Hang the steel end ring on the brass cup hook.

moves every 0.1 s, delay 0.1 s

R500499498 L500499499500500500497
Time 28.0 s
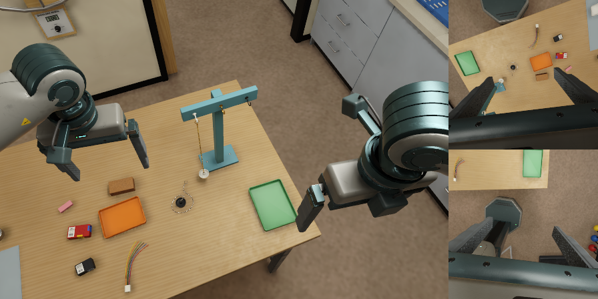C559 R546630295500600500598500522128e624586271 L439644324500600500402500478128e385593260

L500504500500497500500
L501510501500494500491
L502522505500487500500
R499499499 L504535509500479500490
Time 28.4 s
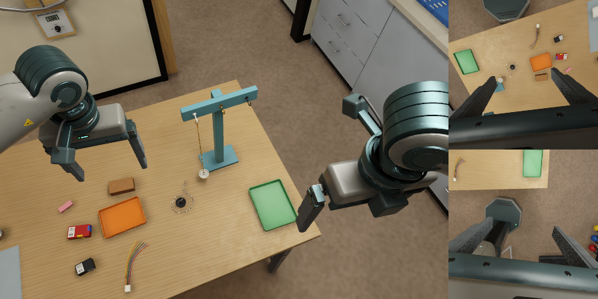C559 R547630295500600500598500522128e624587271 L440647325500600500404500472117e385594261

L505548513500471500500e503511513
L506557516500465500490e505513516
L507564517500462500500e507515518
L508567518501460500489e508517520
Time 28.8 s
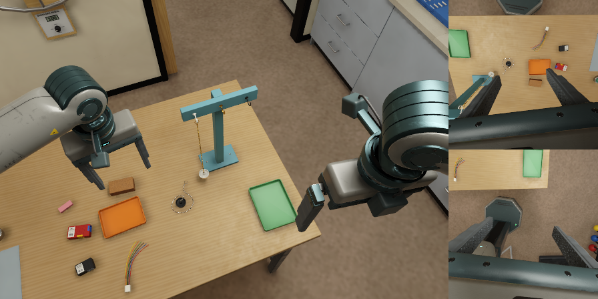C559 R546630295500600500598500522128e624586271 L442664330500600499419499441097e386597266

L508568518501459500500e510519522
L508568518501458500490e512520524
L507568518501458500500e514522525
L507568519501459499489e516523526
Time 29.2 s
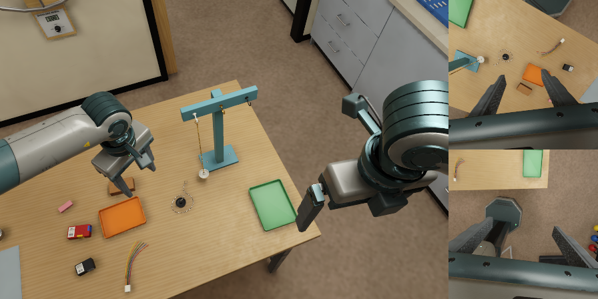C559 R546630295500600500598500522128e624586271 L445689337499600499460499408065e390603273

L507568519501459499500
L508568519501459500490
L508568519501458500500
L508569519501458500489e516541529
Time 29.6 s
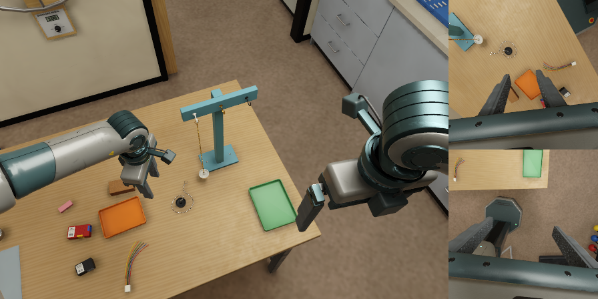C559 R546630295500600500598500522128e624586271 L447709343500600499499499400055e396611282

L507568519501458500500e514547528
L507568519501457500488e511555527
L507566519501456500500
L508563519501455500489e514555522
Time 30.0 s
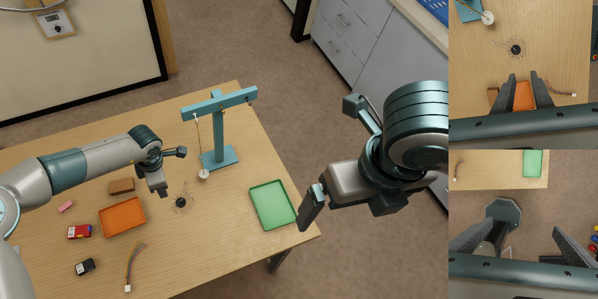C559 R547630295500600500598500522128e624586271 L449731349500600499545499411032e400627290

L508558519501455500500e515553519
L508553518501455500500e518546516
L508552521501461500500
L510554525501472500500
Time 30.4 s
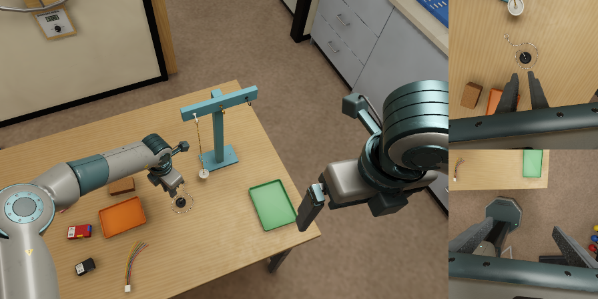C559 R547630295500600500598500522128e624586271 L452749356500600499582499442021e406642296

L512551531501481500500
L515543537501487500500
L514532535502489500500
L512521529502492500500
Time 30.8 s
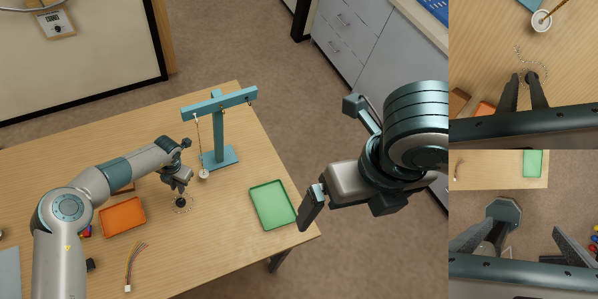C559 R547630295500600500598500522128e624586271 L456765367500600499591499459021e418658301

L508511519502495500500
L504504510
L501501504501499500500
hold
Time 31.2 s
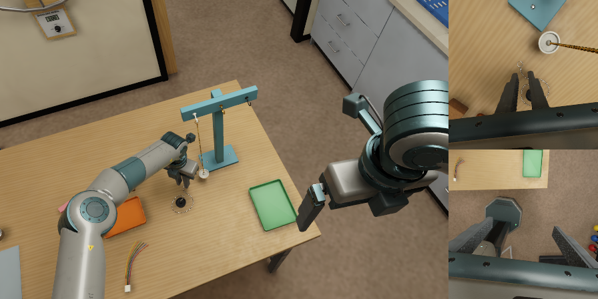C559 R547630295500600500598500522128e624586271 L458768372500600500593500463021e424664302

hold
hold
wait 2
L499498498
L499497497
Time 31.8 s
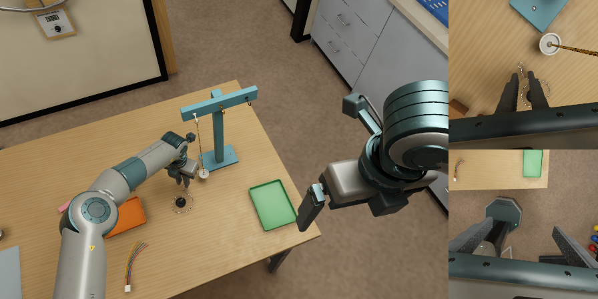C559 R547630295500600500598500522128e624586271 L458768372500600500593500463021e424664302

hold
hold
hold
L499500499
L498506499
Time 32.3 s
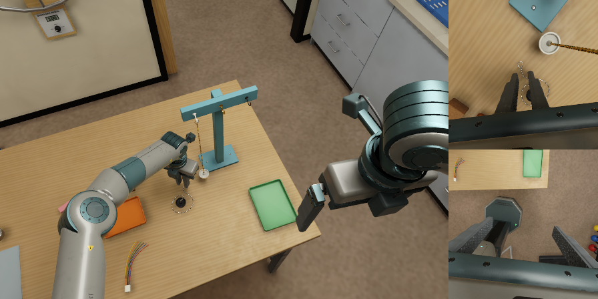C559 R547630295500600500598500522128e624586271 L458767372500600500593500463021e424663302

L498512499
L497516499
L497517499
L498514499
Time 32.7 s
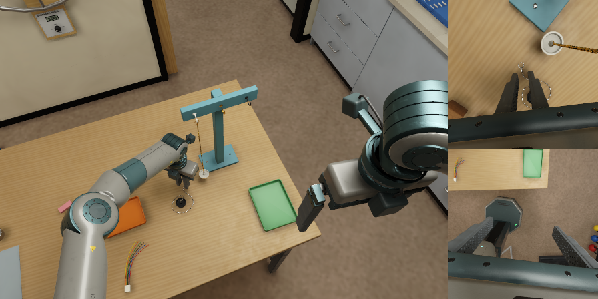C559 R547630295500600500598500522128e624586271 L457771372500600500593500464021e425667302

L499511499
L499509499
L499507499
L499504499
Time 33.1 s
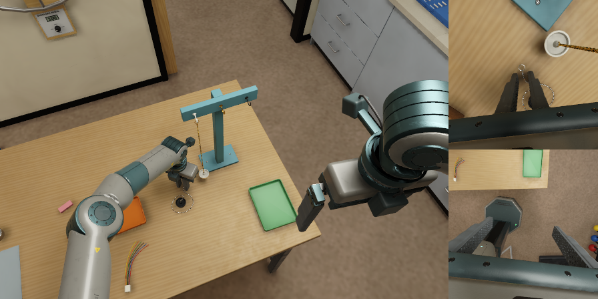C559 R547630295500600500598500522128e624586271 L457775373500600500593500463021e426670302

L499503499
hold
hold
L499501499
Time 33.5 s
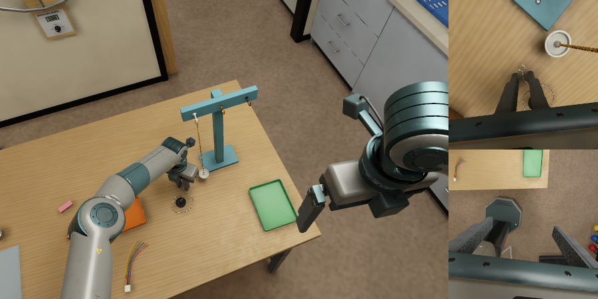C559 R547630295500600500598500522128e624586271 L457776373500600500593500463021e426671302

L499499499500500500479
hold
L499499498
hold
hold
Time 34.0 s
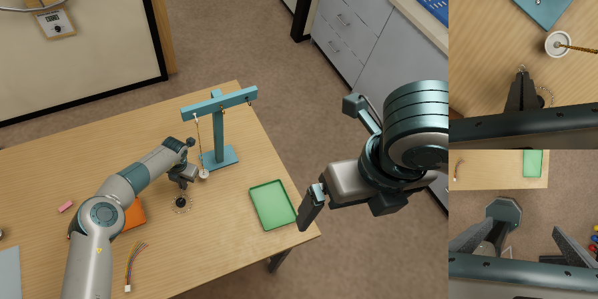C559 R547630295500600500598500522128e624586271 L457775373500600500593500463003e426670302

hold
L499494497
L498487496500499500500
L496474491502498500500
L494461485503496501500e470463496
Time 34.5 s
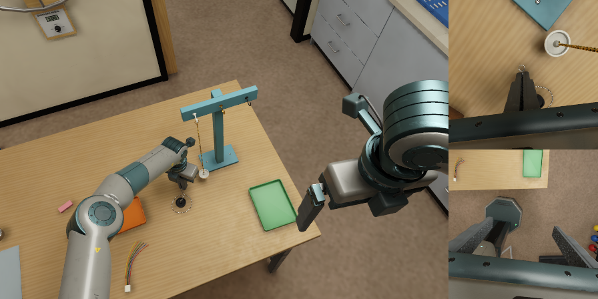C559 R547630295500600500598500522128e624586271 L457773372500600500593500464003e424667302

L491448476505494502500e460447492
L491439471507492502500
L492434470508491502500
L495432472508491502500
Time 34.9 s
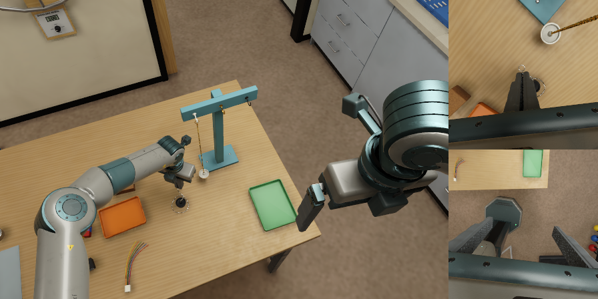C559 R546630295500600500598500522128e624587271 L455758366497600507595505470003e411647299

L498432477508491502500
L501432482508490502500
L502432485509490502500
L503432487509490502500
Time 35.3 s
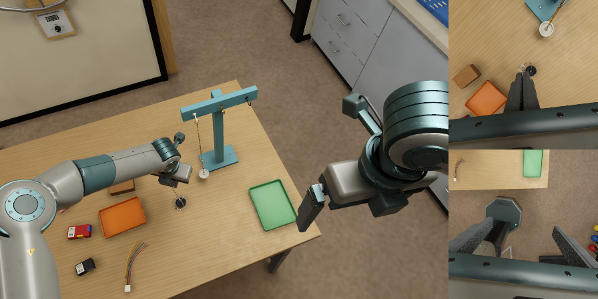C559 R547630295500600500598500522128e624587271 L454736359494598516598509481003e406627293

L504432489510490502500e502446480
L503432491510490501500e504449479
L503432494509490501500e505453479
L502432497508490500500e505459479
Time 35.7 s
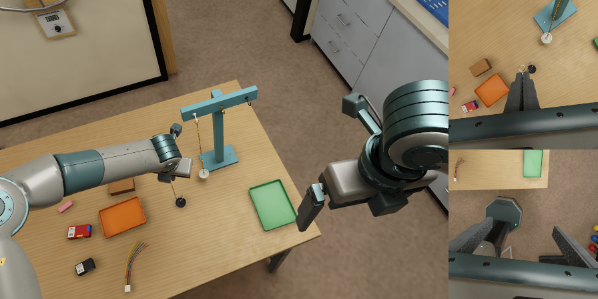C559 R547630295500600500598500522128e624586271 L456715356489596526599513493003e406609286

L505432501506491499500e506465481
L508433504504491498500e510470484
L515434508502491498500
L522437512501491497500
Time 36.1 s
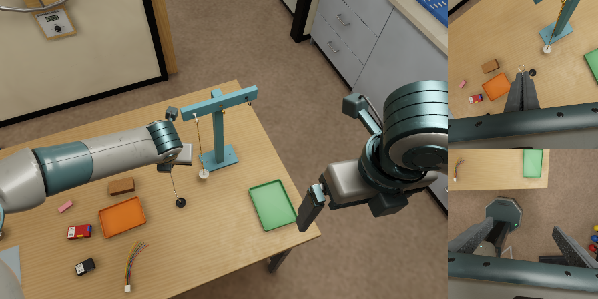C559 R547630295500600500598500522128e624587271 L458693357487594531599512505003e409598280

L531445518501491497500
L538456522502491497500
L543471525502491497500
L545484527502490497500
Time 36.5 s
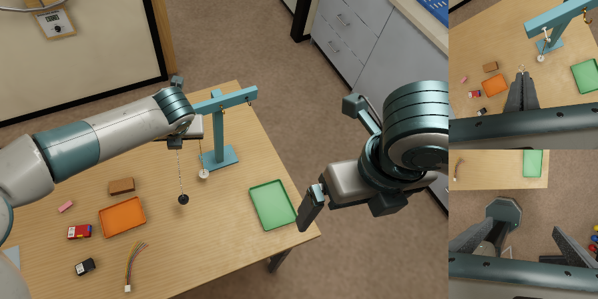C559 R547630295500600500598500522128e624587271 L469675364487594531598508516003e421595282

L547492528502491497500
L547497528502491497500
L545499527502491497500
L543499525503491497500
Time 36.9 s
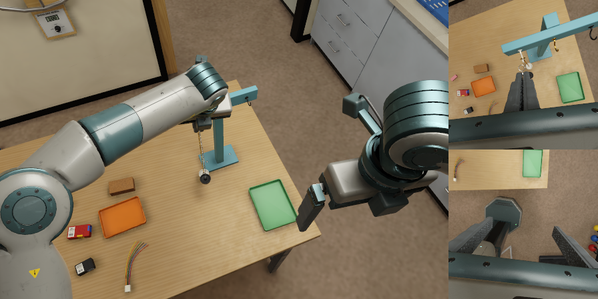C559 R547630295500600500598500522128e624586271 L483674373487594530597505525003e438601288

L538499521502491497500
L532498518502491497500
L522499513502493497500
L514499508502495498500
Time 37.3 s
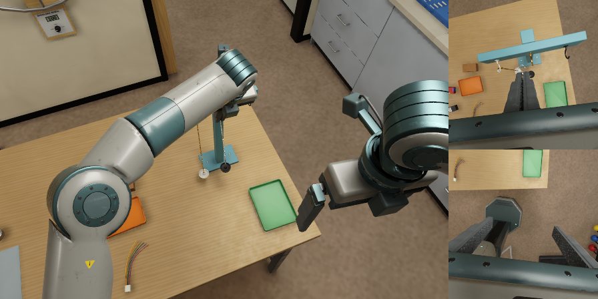C559 R547630295500600500598500522128e624586271 L495674381487594530594502535003e452608292

L507499503
hold
hold
hold
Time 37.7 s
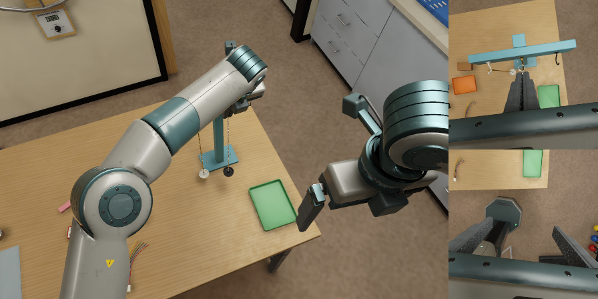C559 R547630295500600500598500522128e624586271 L497674382487594531592500538003e455610292

hold
hold
hold
hold
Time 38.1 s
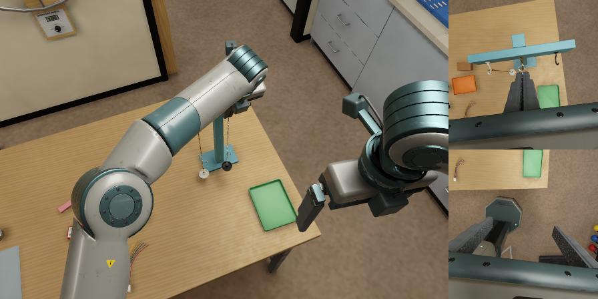C559 R547630295500600500598500522128e624586271 L498674382487594531592500538003e455610292

hold
hold
hold
hold
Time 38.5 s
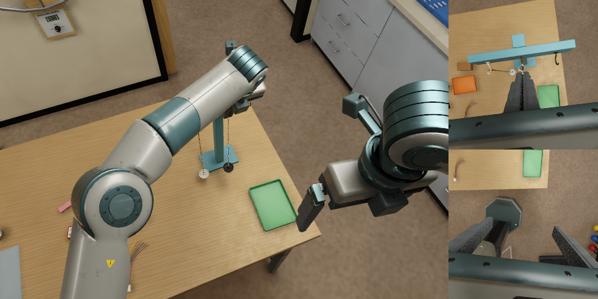C559 R547630295500600500598500522128e624586271 L498674382487594531592500538003e455610292

hold
hold
hold
hold
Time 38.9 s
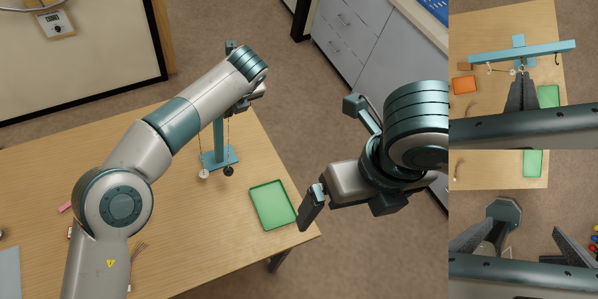C559 R547630295500600500598500522128e624586271 L498674382487594531592500538003e455610292

hold
hold
hold
hold
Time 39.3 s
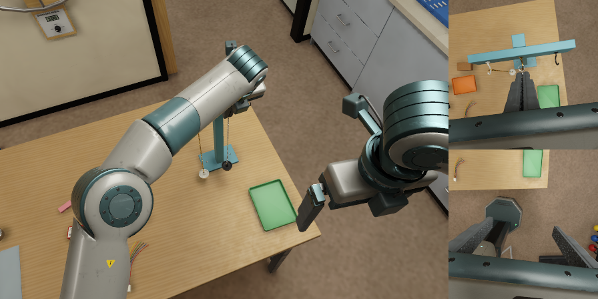C559 R547630295500600500598500522128e624586271 L498674382487594531592500538003e455610292

hold
hold
hold
hold
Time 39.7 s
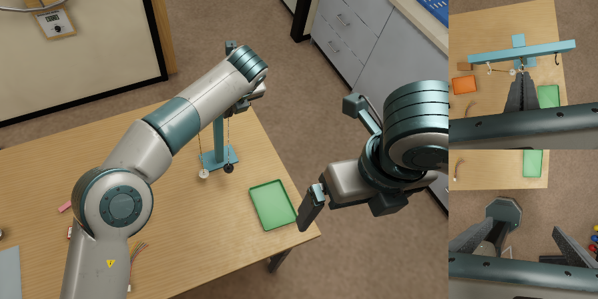C559 R547630295500600500598500522128e624586271 L498674382487594531592500538003e455610292

hold
hold
hold
hold
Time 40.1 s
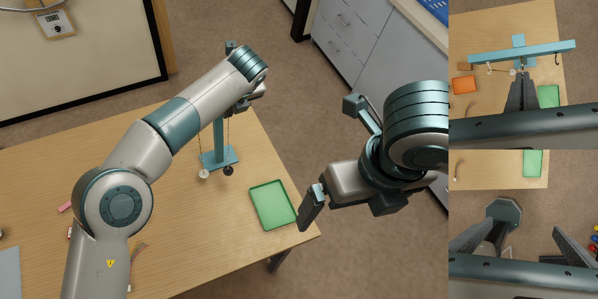C559 R547630295500600500598500522128e624586271 L498674382487594531592500538003e455610292

hold
hold
hold
hold
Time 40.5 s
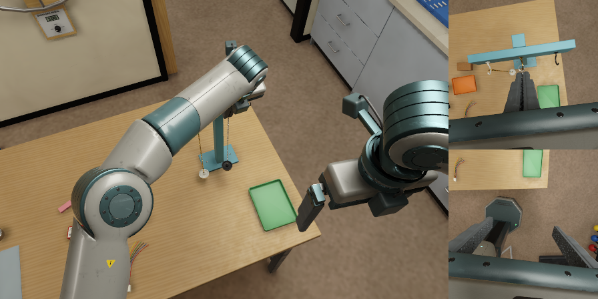C559 R547630295500600500598500522128e624586271 L498674382487594531592500538003e455610292

hold
hold
hold
hold
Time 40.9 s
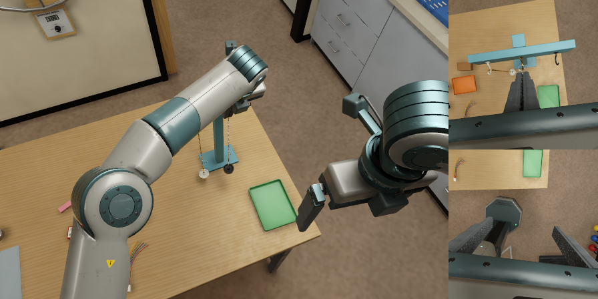C559 R547630295500600500598500522128e624586271 L498674382487594531592500538003e455610292

hold
hold
hold
hold
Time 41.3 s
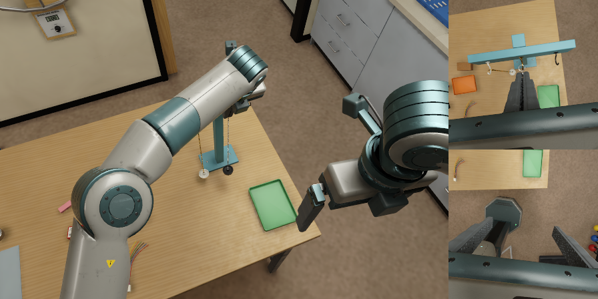C559 R547630295500600500598500522128e624586271 L498674382487594531592500538003e455610292

hold
hold
hold
hold
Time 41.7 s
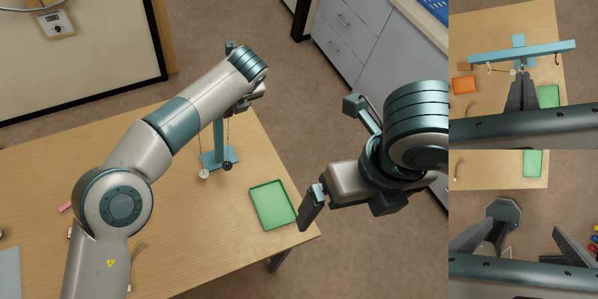C559 R547630295500600500598500522128e624586271 L498674382487594531592500538003e455610292

hold
hold
hold
hold
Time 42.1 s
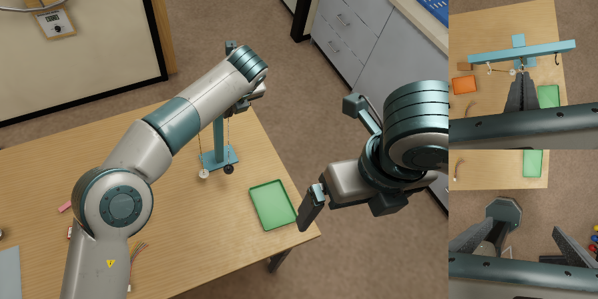C559 R547630295500600500598500522128e624586271 L498674382487594531592500538003e455610292

hold
hold
hold
hold
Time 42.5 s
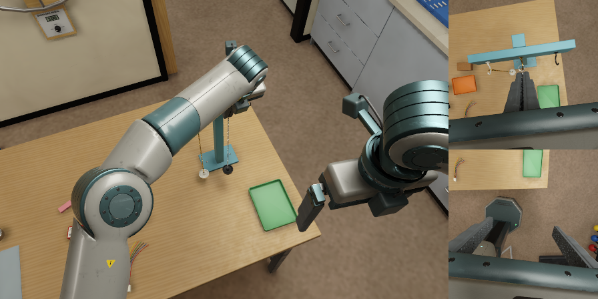C559 R547630295500600500598500522128e624586271 L498674382487594531592500538003e455610292

hold
hold
hold
hold
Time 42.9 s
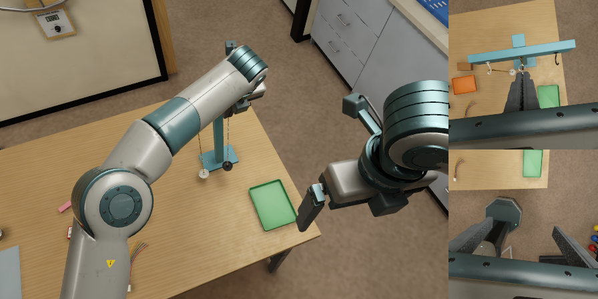C559 R547630295500600500598500522128e624586271 L498674382487594531592500538003e455610292

hold
hold
hold
hold
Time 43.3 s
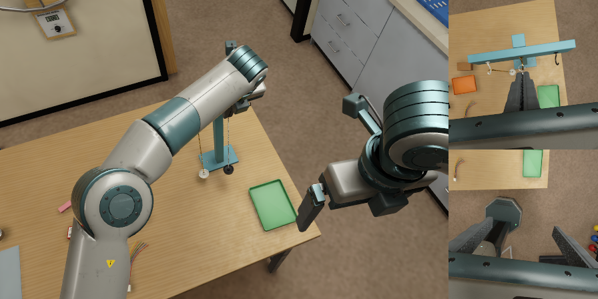C559 R547630295500600500598500522128e624586271 L498674382487594531592500538003e455610292

hold
hold
hold
hold
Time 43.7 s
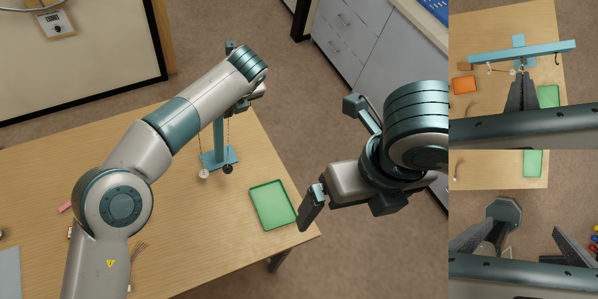C559 R547630295500600500598500522128e624586271 L498674382487594531592500538003e455610292

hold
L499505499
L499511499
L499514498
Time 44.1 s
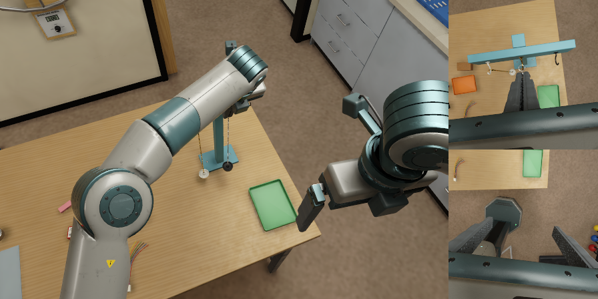C559 R547630295500600500598500522128e624586271 L498674382487594531592500538003e455610292

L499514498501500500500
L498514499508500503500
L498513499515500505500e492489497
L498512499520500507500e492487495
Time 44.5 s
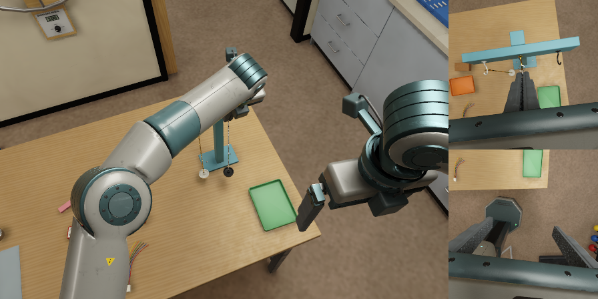C559 R547630296500600500598500522128e624586271 L498680383485592535592500538003e453609292

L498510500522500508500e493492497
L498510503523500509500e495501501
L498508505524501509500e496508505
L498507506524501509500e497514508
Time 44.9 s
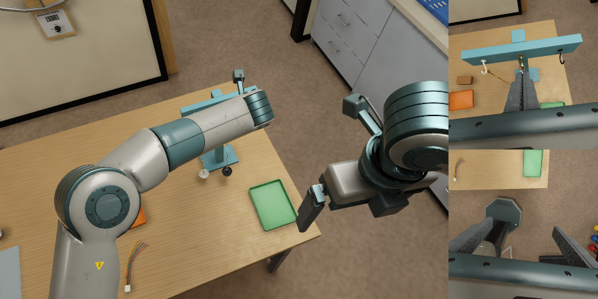C559 R547630295500600500598500522128e624586271 L497683384476579556592500539003e451607291

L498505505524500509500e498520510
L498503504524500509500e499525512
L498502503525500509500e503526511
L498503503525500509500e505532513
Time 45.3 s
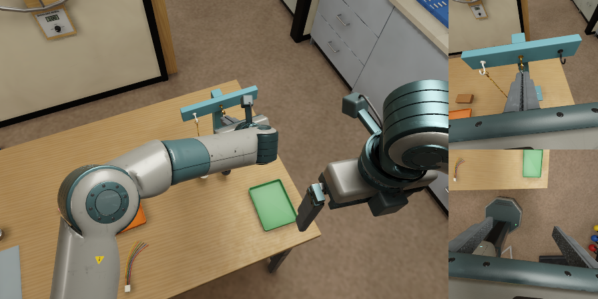C559 R547630295500600500598500522128e624586271 L496686386469560574592500538003e450613294

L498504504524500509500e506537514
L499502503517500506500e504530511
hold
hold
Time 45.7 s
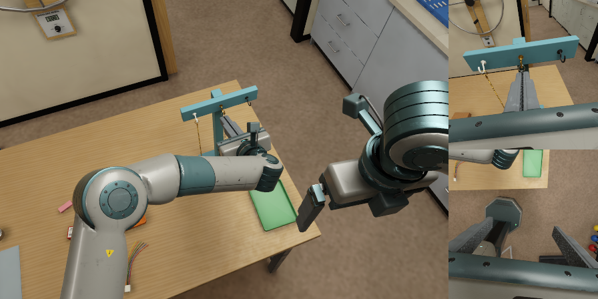C559 R547630295500600500598500522128e624586271 L496687387465538586592499538003e451622298

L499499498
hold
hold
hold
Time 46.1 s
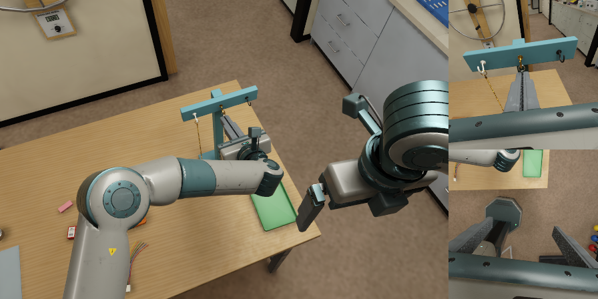C559 R547630295500600500598500522128e624586271 L496687387465536586592499538003e451622298

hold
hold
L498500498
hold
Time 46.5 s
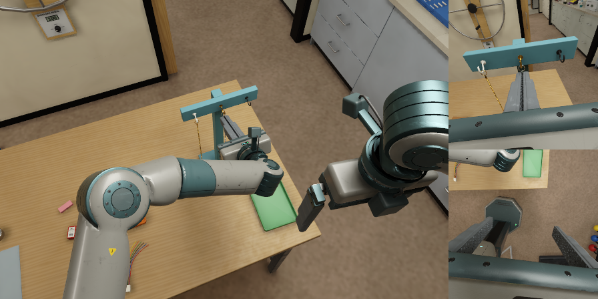C559 R547630295500600500598500522128e624586271 L496687387465536586592499538003e451622298

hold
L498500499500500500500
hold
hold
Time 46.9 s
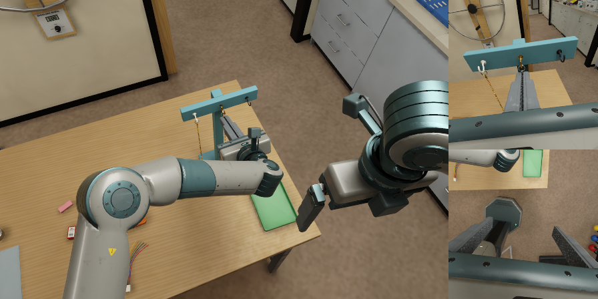C559 R547630295500600500598500522128e624586271 L496687387465536586592499538003e451622298

hold
hold
hold
hold
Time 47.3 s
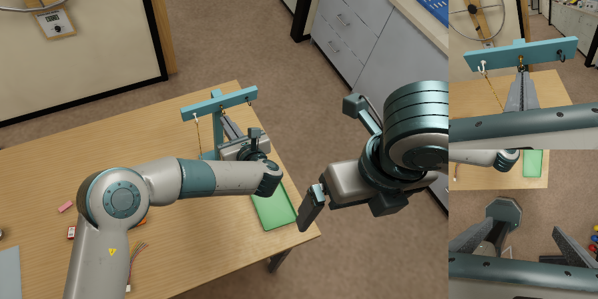C559 R547630295500600500598500522128e624586271 L496687387465536586593499538003e451622298

hold
hold
hold
hold
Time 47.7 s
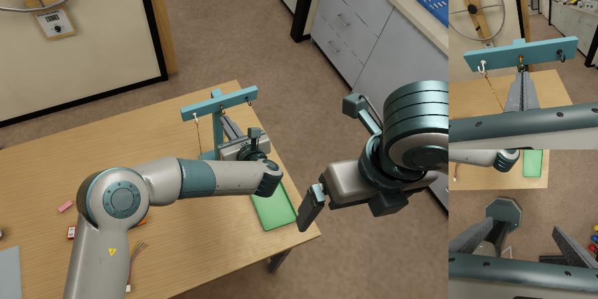C559 R547630295500600500598500522128e624586271 L496687387465536586593499538003e451622298

hold
hold
hold
hold
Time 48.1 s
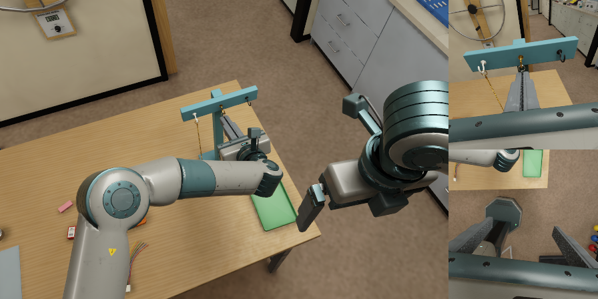C559 R547630295500600500598500522128e624586271 L496687387465536586593499538003e451622298

hold
hold
hold
hold
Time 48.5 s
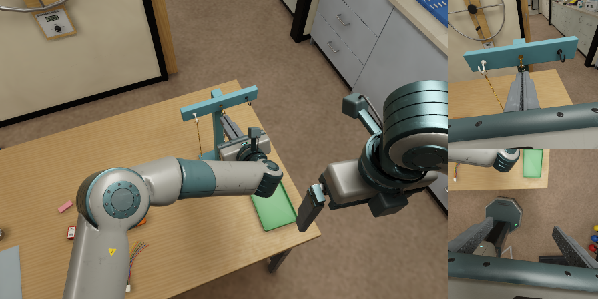C559 R547630295500600500598500522128e624586271 L496687387465536586592499538003e451622298

hold
hold
hold
hold
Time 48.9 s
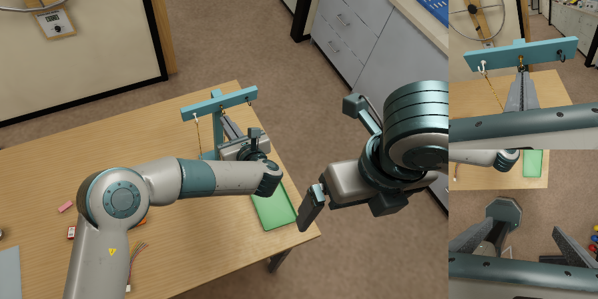C559 R547630295500600500598500522128e624586271 L496687387465536586592499538003e451622298

hold
hold
hold
hold
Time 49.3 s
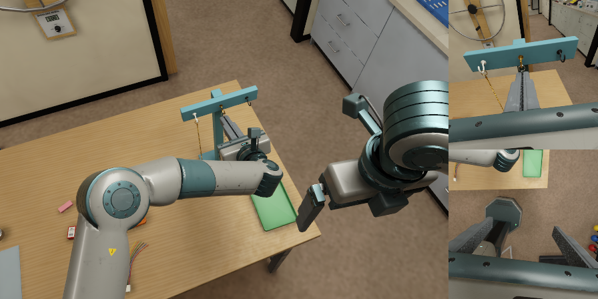C559 R547630295500600500598500522128e624586271 L496687387465536586592499538003e451622298

hold
hold
hold
hold
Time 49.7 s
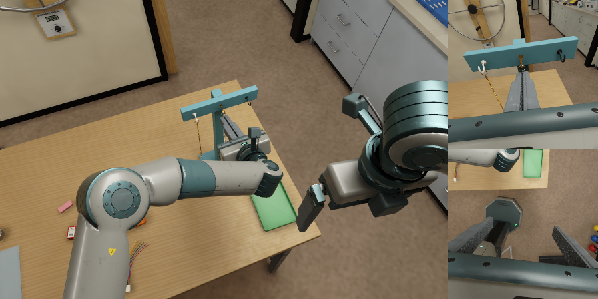C559 R547630295500600500598500522128e624586271 L496687387465536586592499538003e451622298

hold
hold
hold
L499500498500500500523
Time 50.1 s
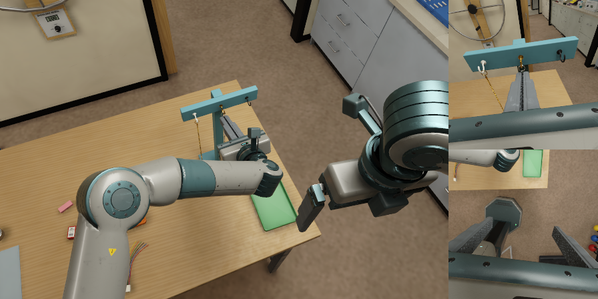C559 R547630295500600500598500522128e624586271 L496687387465536586592499538003e451622298

hold
hold
hold
L499498498500500500507
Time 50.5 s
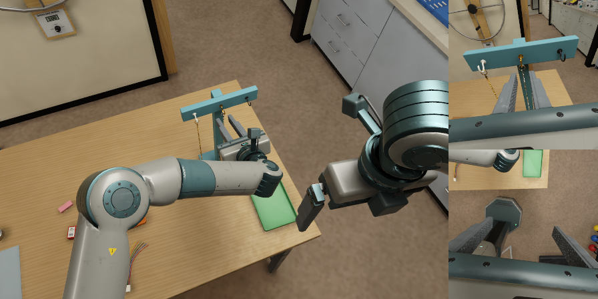C559 R547630295500600500598500522128e624586271 L496687387465536586592499538026e451622298

L501496493
L504493487500500500514
L508488476
L511484467500500500512
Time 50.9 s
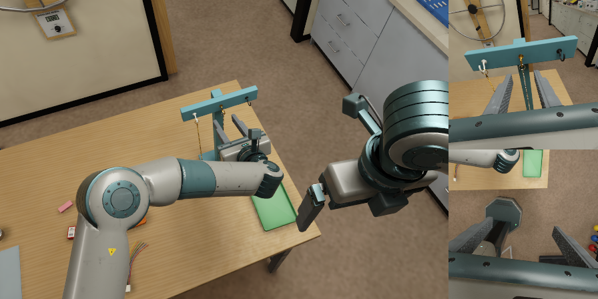C559 R547630295500600500598500522128e624586271 L496686385465536586592500538047e451621297

L513481462
L513481461500500500505
L512483466e509485493
L508487474e509488494
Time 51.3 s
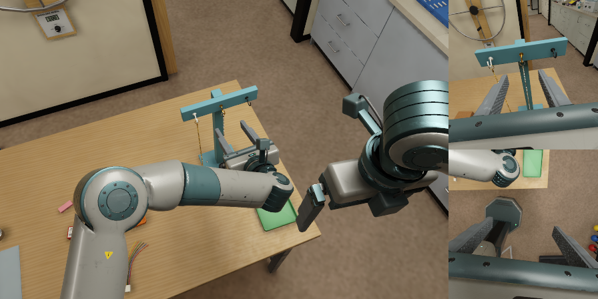C559 R547630295500600500598500522128e624586271 L501681374465536587593500538064e452615295

L505492483
hold
hold
hold
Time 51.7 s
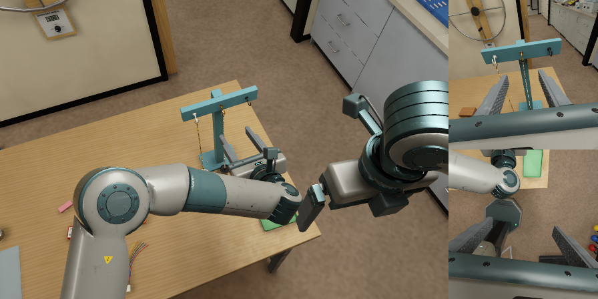C559 R547630295500600500598500522128e624586271 L503679369465536586593500538064e454613294

hold
L499498498
hold
hold
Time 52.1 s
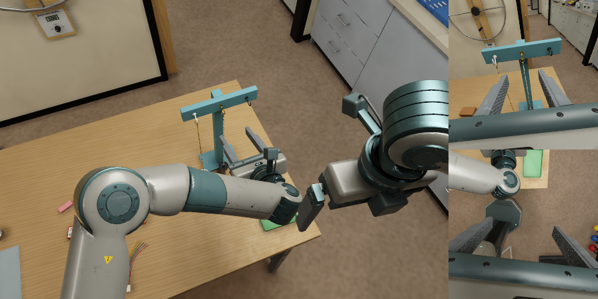C559 R547630295500600500598500522128e624586271 L503678369465536586593500538064e454613294

hold
L500498498
hold
hold
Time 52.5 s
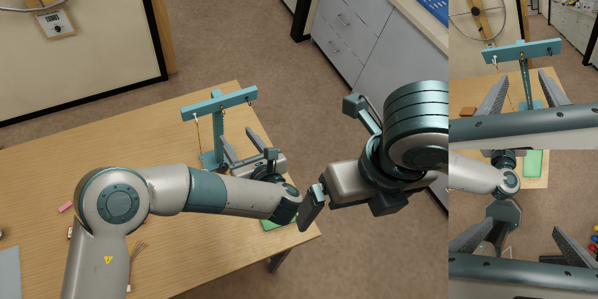C559 R547630295500600500598500522128e624586271 L503678369465536586593500538064e454613294

hold
hold
hold
hold
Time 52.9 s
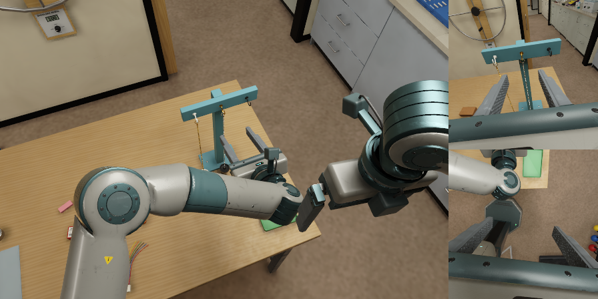C559 R547630295500600500598500522128e624586271 L503678369465536586593500538064e454613294

hold
hold
hold
hold
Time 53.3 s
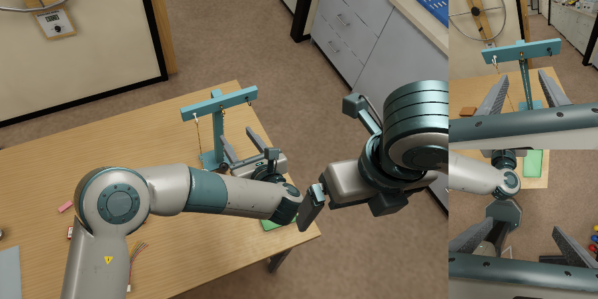C559 R547630295500600500598500522128e624586271 L503678369465536586593500538064e454613294

hold
hold
hold
hold
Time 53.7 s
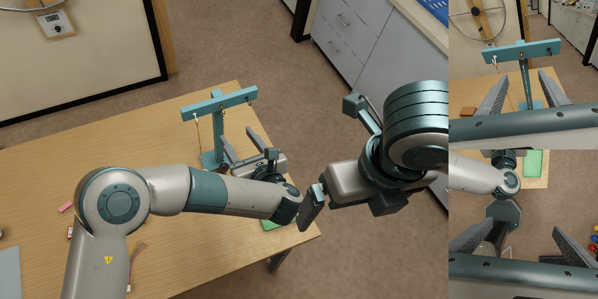C559 R547630295500600500598500522128e624586271 L503678369465536586593500538064e454613294

hold
hold
hold
hold
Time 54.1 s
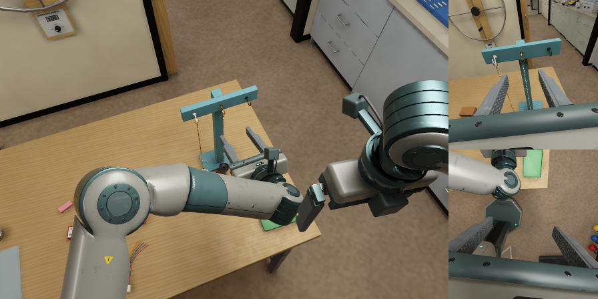C559 R547630295500600500598500522128e624586271 L503678369465536586593500538064e454613294

hold
hold
hold
hold
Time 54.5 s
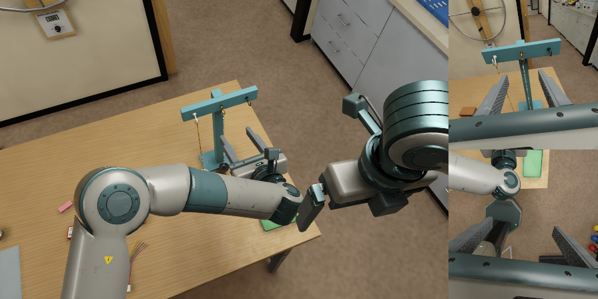C559 R547630295500600500598500522128e624586271 L503678369465536586593500538064e454613294

done
